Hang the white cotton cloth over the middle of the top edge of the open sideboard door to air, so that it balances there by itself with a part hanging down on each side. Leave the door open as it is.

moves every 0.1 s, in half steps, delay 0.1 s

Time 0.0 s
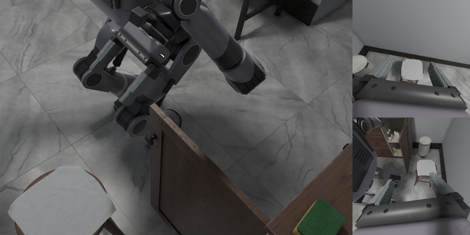C554 R379626451559564451442491419094e347636533 L473633362438558447435499576094e551657398

hold
E492490
E474466
E452438
E439422
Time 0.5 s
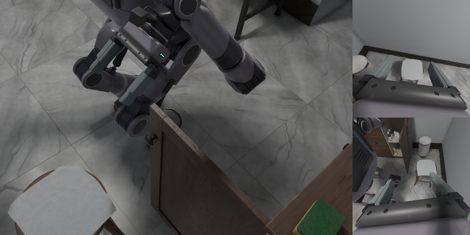C554 R379626451559564451442491419094e347636533 L473633362438558447435499576094e551657398

E442427
E461451
hold
hold
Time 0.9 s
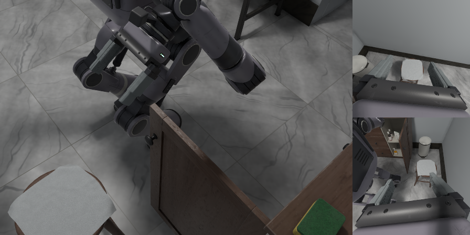C554 R379626451559564451442491419094e347636533 L473633362438558447435499576094e551657398

hold
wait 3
R500498500 L500498500
R500490500e500490500 L500490500e500490500
R500474500e500472500 L500474500e500474500
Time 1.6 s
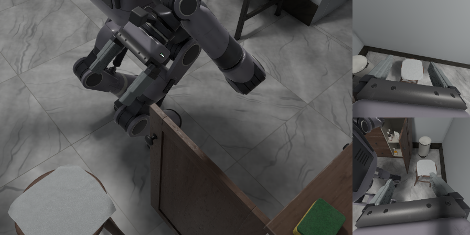C554 R379626451559564451442491419094e347636533 L473633362438558447435499576094e551657398

R500456500e500458498 L500456500e500458498
R500446500e499452496 L500446500e499448496
R500448500e500452498 L500448500e499448496
R500456500e500456500 L500456500e500456500
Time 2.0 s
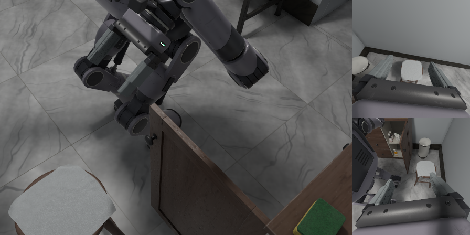C554 R379618451559564451442491419094e347628533 L472624362437558447435499576094e551648397

R500458500e500458502 L500458500e500458502
R500462500e501460504 L500464500e501462504
R500476500e501470504 L500476500e501476506
L500492500
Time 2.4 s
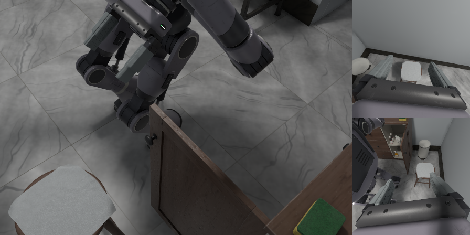C554 R379608451559564451442491419094e347619533 L473615362438558447435499576094e551639397

hold
hold
hold
hold
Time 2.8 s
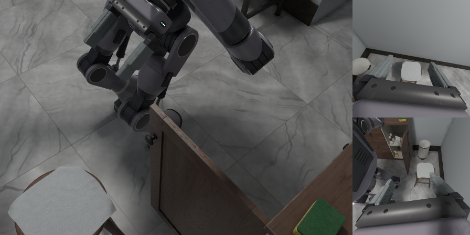C554 R379608451559564451442491419094e347618533 L472614362438558447435499576094e551638398

L494524497502496502500
L485550492504492501500
L476578489505488503500
L472592488506486503500
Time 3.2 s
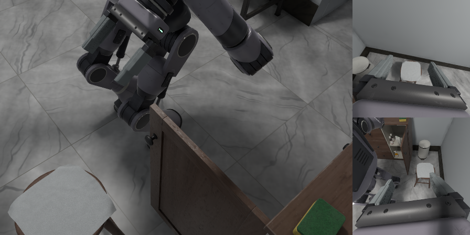C554 R379608451559564451442491419094e347617533 L471619361439558447433497574094e552641400

L470600486508484503500
L466602485508482503496e508510517
L460600486510480501500
L458592488514480498494
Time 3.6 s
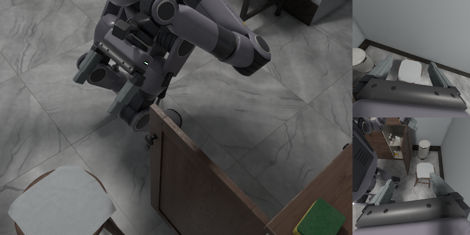C554 R379608451559564451442491419094e347617533 L464640358444560443425492565094e553646405

L461568493514482496500
L464542499511486494500
L466528503511488494500e472436445
L472528502511486492497e465450450
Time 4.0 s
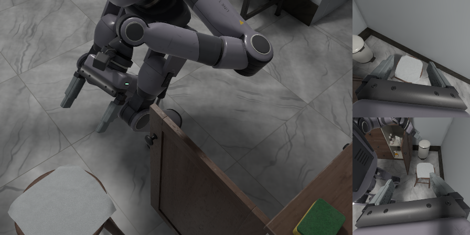C554 R379608450558564451442491419094e347618533 L456655357453567442417489554088e550638397

L478528505507486493500e459490465
L479530511505488493500e447542481
L476532517505488493500e442566488
L472532518505490493500e440558490
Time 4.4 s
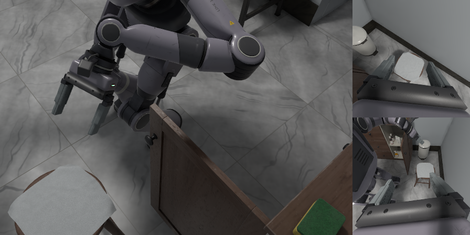C554 R379608451559564451442491419094e347617533 L450661358463572442411490545085e542636389

L471548520505488493500e439556496
L467572527503484494497e434568507
L466590531501482494500e437568515
L468594531499484496500e449542509
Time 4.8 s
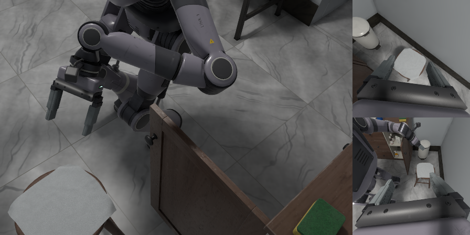C554 R379608451558564451442491419094e347618533 L444672363472576441407494536085e528649388

L471590526499486496500e460498486
L475580522500488498500e459464465
L480574519500490498500e454454462
L483580521500490498500e443462468
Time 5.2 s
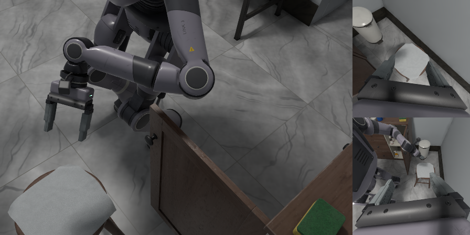C554 R379608451559564451442491419094e347617533 L437690369481576437403497526082e518651386

L481590523500488498500e430476478
L481598523498486498500e420490489
L479600523498486498500e417506502
L479602521498488498500e419522515
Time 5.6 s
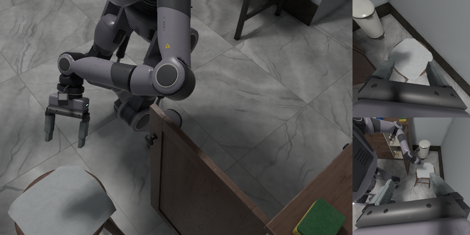C554 R379608450559564451442491419094e347617533 L433708373488574434401499517082e504646381

L479604523498488498500e423534529
L479604523496488501500e427542541
L479604523496488501500e426544549
L481592521498488498497e428534549
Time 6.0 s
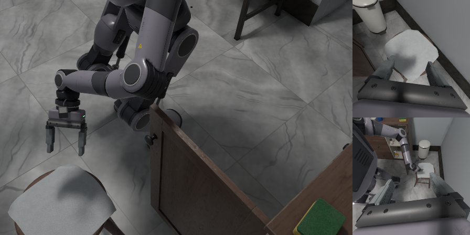C554 R379607451559564451442491419094e347617533 L428730377494572431400499507082e487653387

L486574516498490498497e435520543
L491546509e456510530
L497520505500498500497e482502513
hold
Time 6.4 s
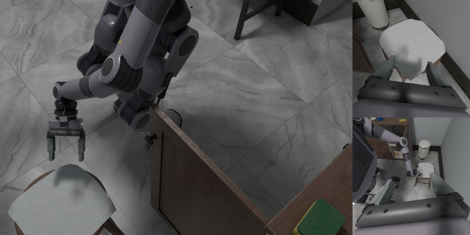C554 R379608451559564451442491419094e347617533 L425746380500570429400500501079e473658396

hold
hold
hold
hold
L497522496e488504512
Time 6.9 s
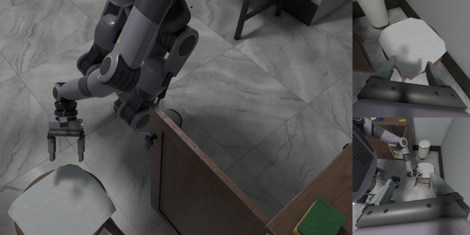C554 R379608451559564451442491419094e347618533 L425746380500571429400500500079e473658396

L497544490e477512525
L496558486e479524539
L498562486e484534547
L499556492
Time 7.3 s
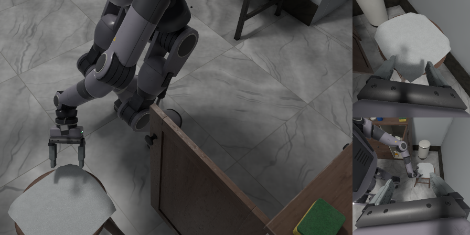C554 R379608451559564451442491419094e347617533 L424756378500570429400500500079e469661401

L499546496
L500538500
L500532500e485516538
L500520502e487506524
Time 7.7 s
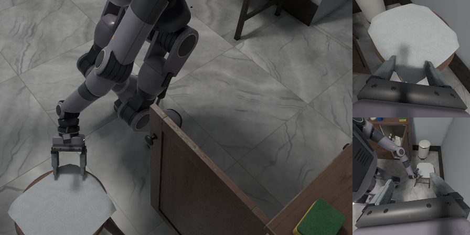C554 R379607451559564451442491419094e347617533 L424764377500570428400500500079e467668411

hold
hold
hold
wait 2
L503514504
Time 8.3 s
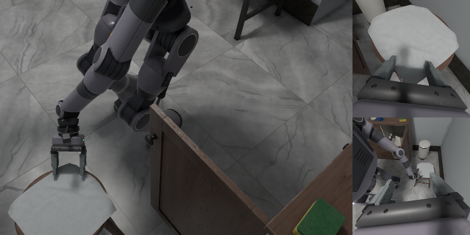C554 R379608451558564451442491419094e347618533 L423764377500569428400500500079e465667413

L503508504506500501490
L503506504504500501490
L503506504504500501490
hold
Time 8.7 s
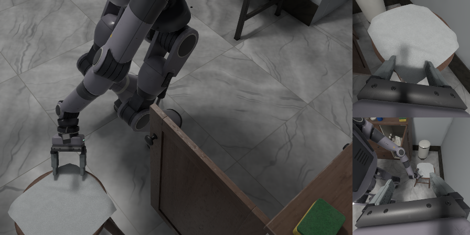C554 R379608451559564451442491419094e347618533 L423764377500570428400500500079e465667412

hold
L501506504502500502490
L501506504502500502490
L501506504502500500490
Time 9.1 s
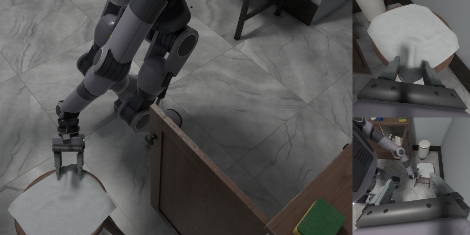C554 R379607451559564451442491419094e347617533 L423764377500570429400500500059e465667411

L501506504502500500490
L501506504502500502490
hold
L502506502502500500490
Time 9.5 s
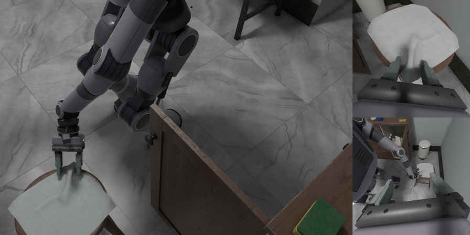C554 R379607451559564451442491419094e347617533 L423764377500570429400500500050e465667412

L502506502502500500490
L502506502502500502490
L502506502502500502490
L502506502502500500490
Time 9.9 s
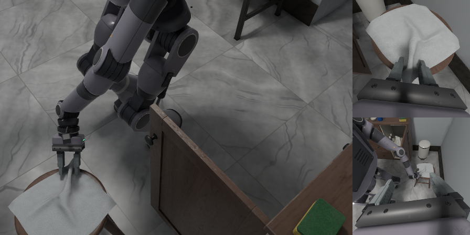C554 R379608451559564451442491419094e347617533 L423764377500570429400500500040e465667411

hold
L500506502500500502490
L500506502500500502490
L503506504502500500490
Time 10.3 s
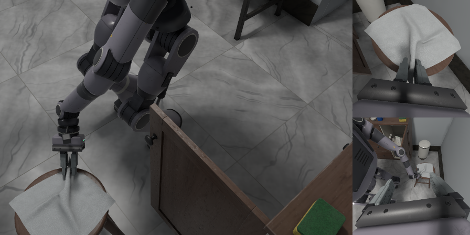C554 R379608451559564451442491419094e347617533 L423764377500570429400500500020e465667412

L500506502502500500490
L500506502502500500495
L503506504502500500495
hold
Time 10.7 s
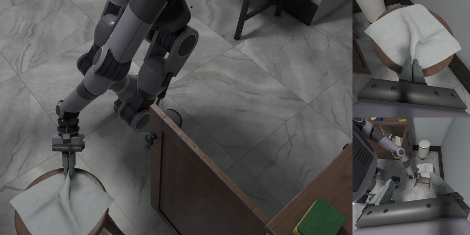C554 R379608451559564451442491419094e347617533 L423764377500570428400500500007e465667412

L502502502
L500484502
L502460502
L511436494500494502500
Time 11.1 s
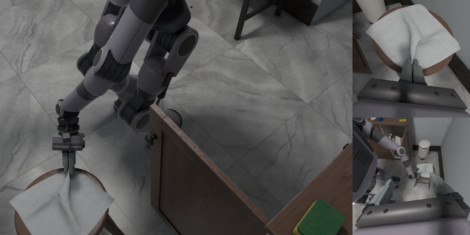C554 R379608450559564451442491419094e347617533 L423762377500570429400500500007e466666410

L525426488500488502500
L543420476498480500500
L558414468498474500500
L567410462498472500500e549438432
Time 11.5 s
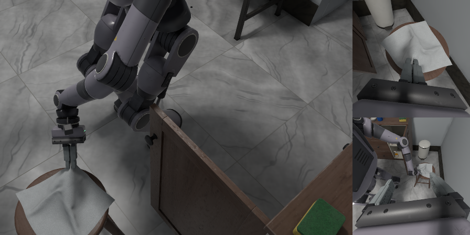C554 R379608451559564451442491419094e347617533 L430746374507570429401499490007e471656395

L569410460498476500500e554434438
L567412458500482500500
L569412456500486500500
L567412456500488498500
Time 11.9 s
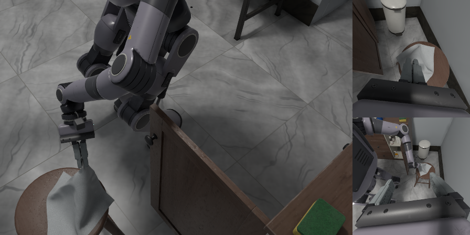C554 R379608451559564451442491419094e347617533 L445727366517570431403498475007e483643382

L567412456500490498500
L565410457500492500500
L565410457500494500500e587438486
L563412459e586438494
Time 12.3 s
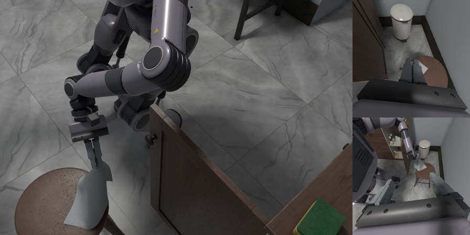C554 R379608450559564451442491419094e347618533 L459708357521570432405498469007e501630375

L565412461500496498500
L565412461
L563410461500496500500
L563412461
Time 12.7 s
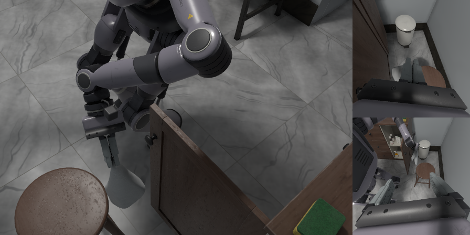C554 R379608451559564451442491419094e347618533 L472690348523571433406499467007e521618376

L561410461498496498500
L563410463
L564410465
L564410465498496500500
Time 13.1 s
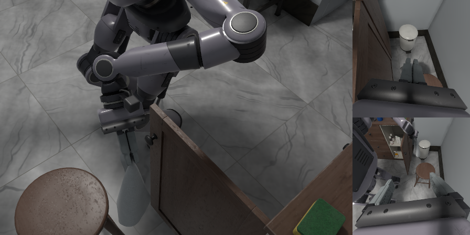C554 R379608450559564451442491419094e347618533 L486670340525570433406499465007e540614384

L561410463
L563410463498496498500
L562412467
L551426473
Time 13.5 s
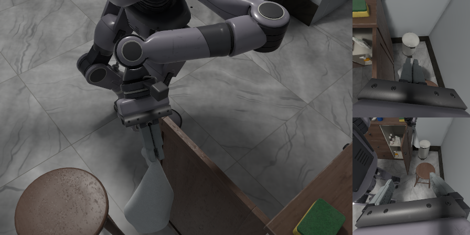C554 R379608451559564451442491419094e347618533 L499651333526570433407499462007e552615393

L539444478500498500500
L522470487
hold
L500498500
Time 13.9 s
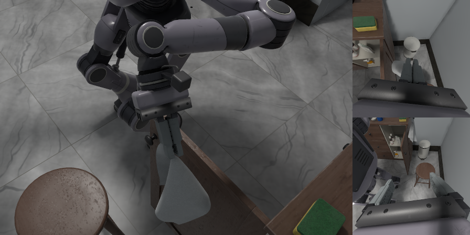C554 R379608451559564451442491419094e347618533 L506641329526570434408499462007e556616396

hold
hold
hold
hold
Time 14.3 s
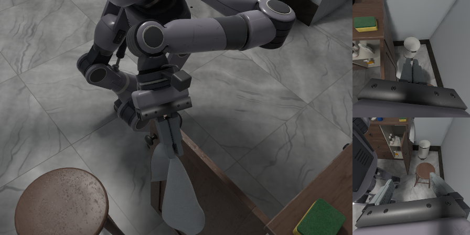C554 R379608451559564451442491419094e347618533 L506641329527570434408499462007e556616396

hold
hold
hold
hold
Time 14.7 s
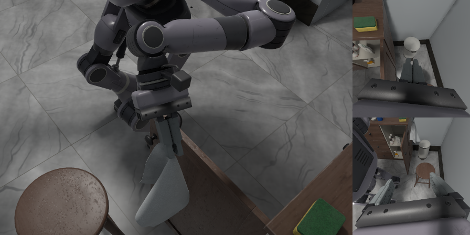C554 R379608451559564451442491419094e347618533 L506641329527570434408499462007e556616396

hold
hold
hold
hold
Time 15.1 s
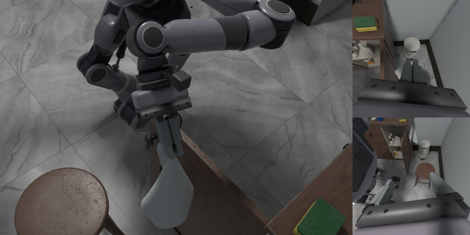C554 R379608451559564451442491419094e347618533 L506641329527570434408499462007e556616396

hold
hold
hold
hold
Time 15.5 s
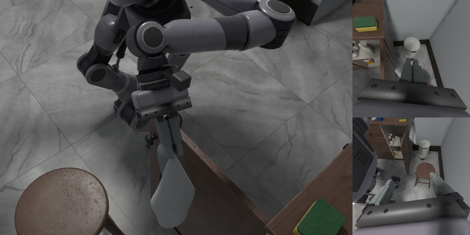C554 R379608451559564451442491419094e347618533 L506641329527570434408499462007e556616396

hold
hold
hold
hold
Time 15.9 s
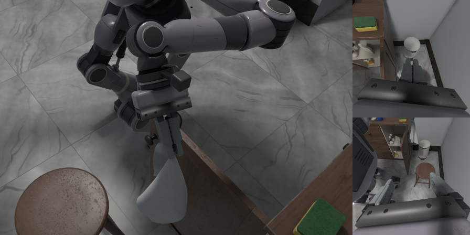C554 R379608451559564451442491419094e347618533 L506641329527570434408499462007e556616396

hold
hold
hold
hold
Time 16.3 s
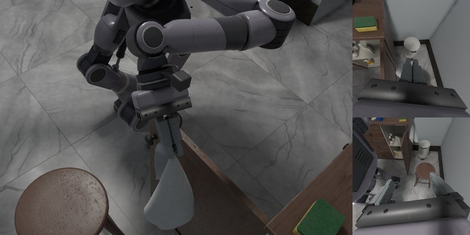C554 R379608451559564451442491419094e347618533 L506641329527570434408499462007e556616396

hold
hold
hold
hold
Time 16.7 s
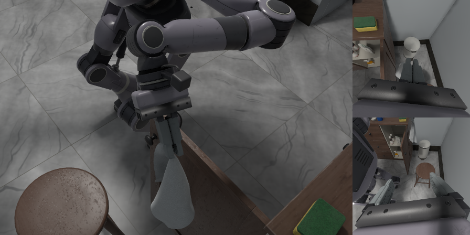C554 R379608451559564451442491419094e347618533 L506641329527570434408499462007e556616396

hold
hold
hold
hold
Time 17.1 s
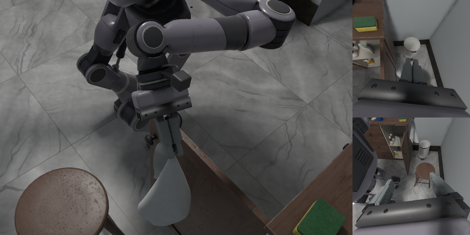C554 R379608451559564451442491419094e347618533 L506641329527570434408499462007e556616396

hold
hold
hold
hold
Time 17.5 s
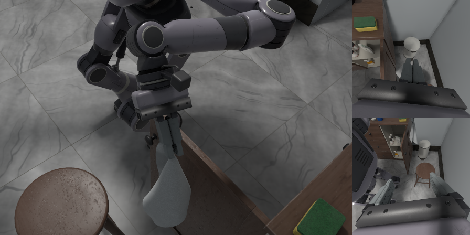C554 R379608451559564451442491419094e347618533 L506641329527570434408499462007e556616396

hold
hold
hold
hold
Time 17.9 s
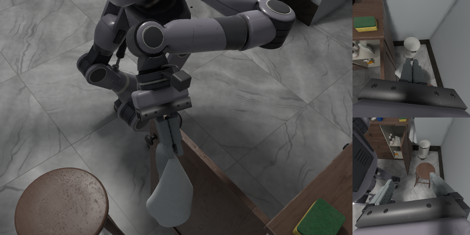C554 R379608451559564451442491419094e347618533 L506641329527570434408499462007e556616396

hold
hold
hold
hold
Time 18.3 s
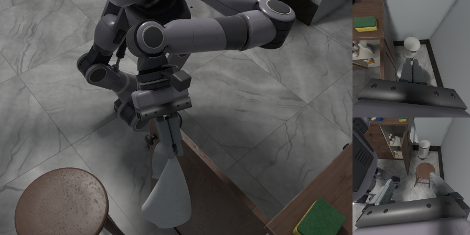C554 R379608451559564451442491419094e347618533 L506641329527570434408499462007e556616396

hold
hold
hold
hold
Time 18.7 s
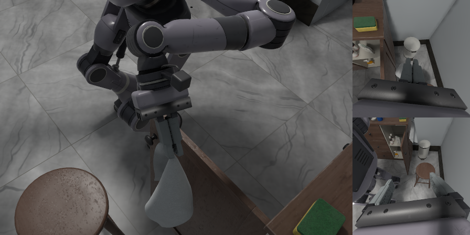C554 R379608451559564451442491419094e347618533 L506641329527570434408499462007e556616396

hold
hold
hold
hold
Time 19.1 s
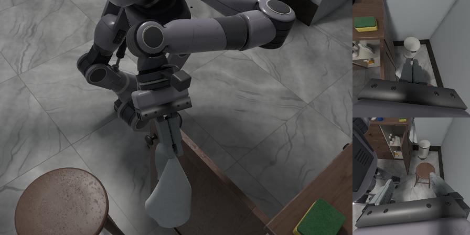C554 R379608451559564451442491419094e347618533 L506641329527570434408499462007e556616396

hold
hold
hold
hold
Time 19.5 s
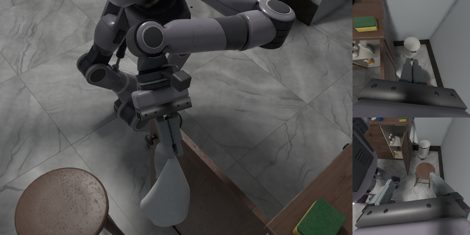C554 R379608451559564451442491419094e347618533 L506641329527570434408499462007e556616396

hold
hold
hold
hold
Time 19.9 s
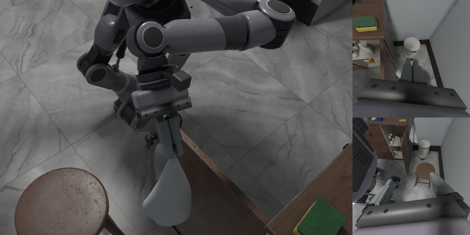C554 R379608451559564451442491419094e347618533 L506641329527570434408499462007e556616396

hold
hold
hold
hold
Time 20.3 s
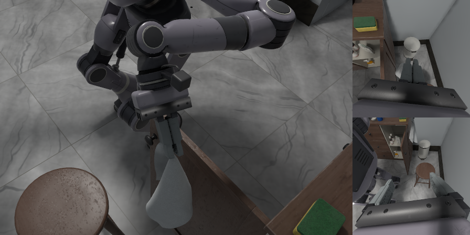C554 R379608451559564451442491419094e347618533 L506641329527570434408499462007e556616396

hold
hold
hold
hold
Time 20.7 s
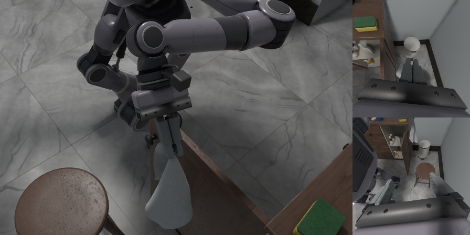C554 R379608451559564451442491419094e347618533 L506641329527570434408499462007e556616396

hold
hold
hold
hold
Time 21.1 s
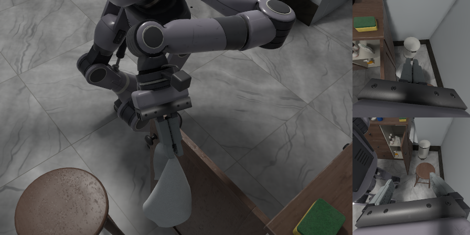C554 R379608451559564451442491419094e347618533 L506641329527570434408499462007e556616396

hold
hold
hold
L520504515500496498500e512512514
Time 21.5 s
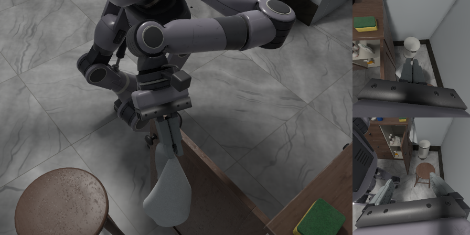C554 R379608451559564451442491419094e347618533 L506641329527570434408499462007e556616396

L543508532500492498500e527520531
L563510548500488498500e535526546
L573512556502486498500
L577514562502488498500
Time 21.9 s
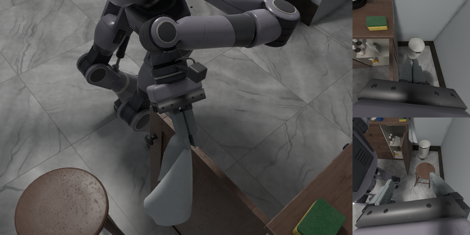C554 R379607451559564451442491419094e347617533 L516643337532570436410500456007e560619402

L580514565502488498500
L578516566502490498500e543494589
L576518564502490498500e540482595
L573526562501490496500
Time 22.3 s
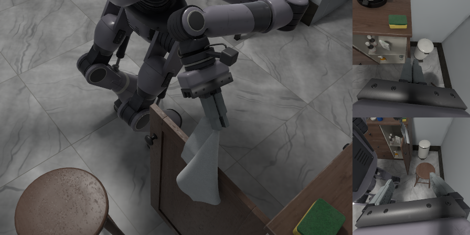C554 R379608450559564451442491419094e347618533 L532646350538570439414502449007e570622420

L569538559502492498500
L562554552502492498500
L555566547502490498500e509488579
L546578538502490498500e505458552
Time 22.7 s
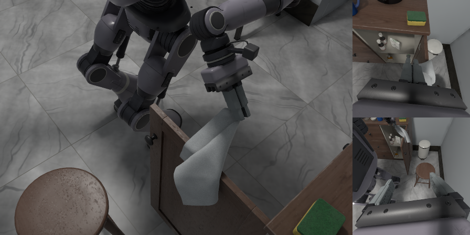C554 R379608451559564451442491419094e347617533 L546655362543570442418504443007e576621441

L537586531502490500500e503438518
L525590523502490500500e499440480
L514592512502490500500e496454444
L502586502502492500500e491470421
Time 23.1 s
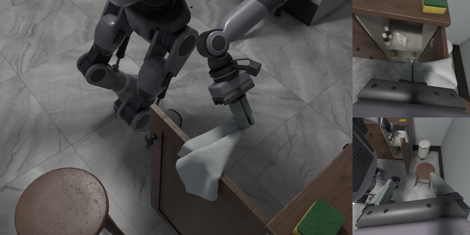C554 R379608451559564451442491419094e347618533 L553674368548570446422505437007e577611446

L495580497e486482415
L487570492502498500500e483504420
L482562486e479512422
L479552483e475508425
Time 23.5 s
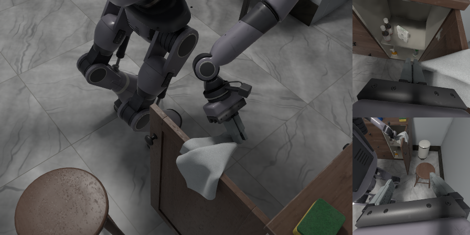C554 R379608451559564451442491419094e347618533 L552690367550570448424506435007e574607429

L482542486e472506433
L489524491e482502460
hold
hold
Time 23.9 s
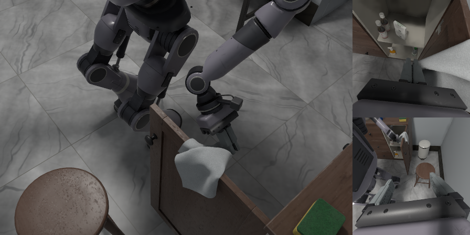C554 R379608450559564451442491419094e347617533 L549698365550570448424506435007e569609416

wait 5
L500500500500500500540
L500500500500500500540
L500500500500500500540
L500500500500500500540
L500500500500500500540
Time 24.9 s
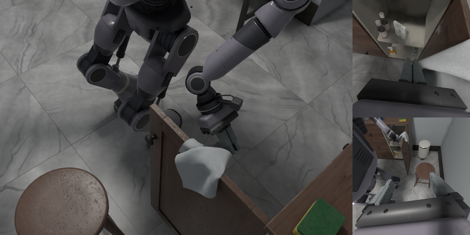C554 R379608451559564451442491419094e347617533 L549698365550570448424506435007e569609416

L500500500500500500518
L500498502500500500506
L510482511502498498500e503482510
L523460521503496495510e508462525
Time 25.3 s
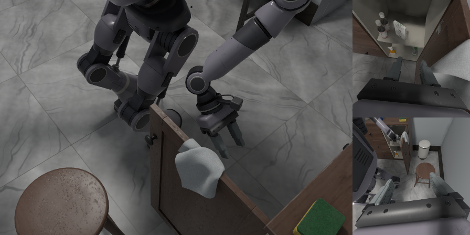C554 R379608451559564451442491419094e347617533 L549697365550570448424506435047e569609416

L535440531505492493500e517456552
L542428537505492493503e521454574
L537432535505492493500
L530444528505494495500
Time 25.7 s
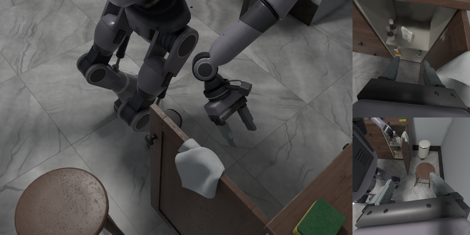C554 R379608450559564451442491419094e347618533 L556686371554570453427511432060e572600426

L518468516
hold
L500500500500500498500
hold
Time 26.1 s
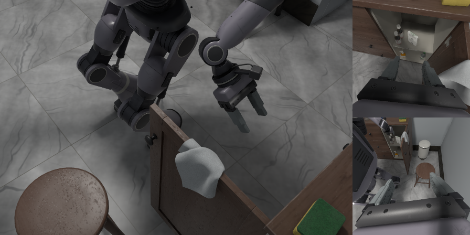C554 R379608451559564451442491419094e347617533 L560678375557570456429514431060e573595434

hold
hold
hold
hold
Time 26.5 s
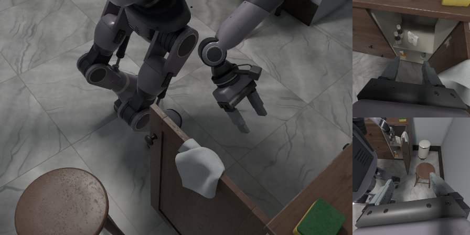C554 R379608451559564451442491419094e347617533 L560678375558569456430515431060e573595434

hold
hold
L500500500
hold
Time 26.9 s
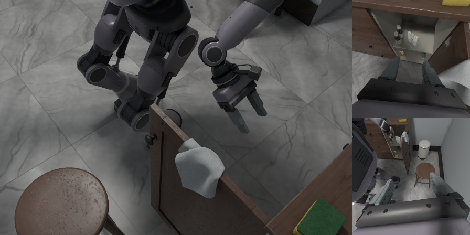C554 R379608451559564451442491419094e347617533 L560678375558569456430515431060e573595433

hold
hold
hold
hold
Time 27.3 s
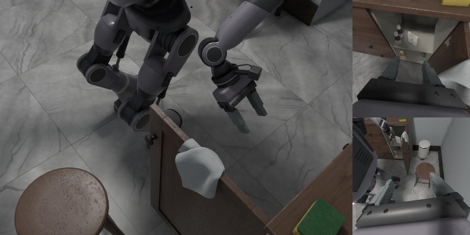C554 R379608451559564451442491419094e347617533 L560678375558569456430515431060e573595433

hold
hold
hold
hold
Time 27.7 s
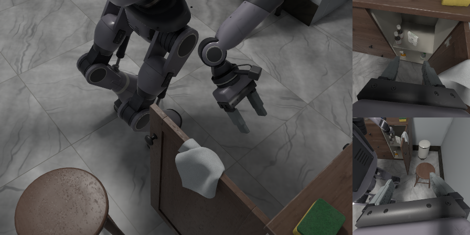C554 R379608451559564451442491419094e347617533 L560678375558569456430515431060e573595433

done
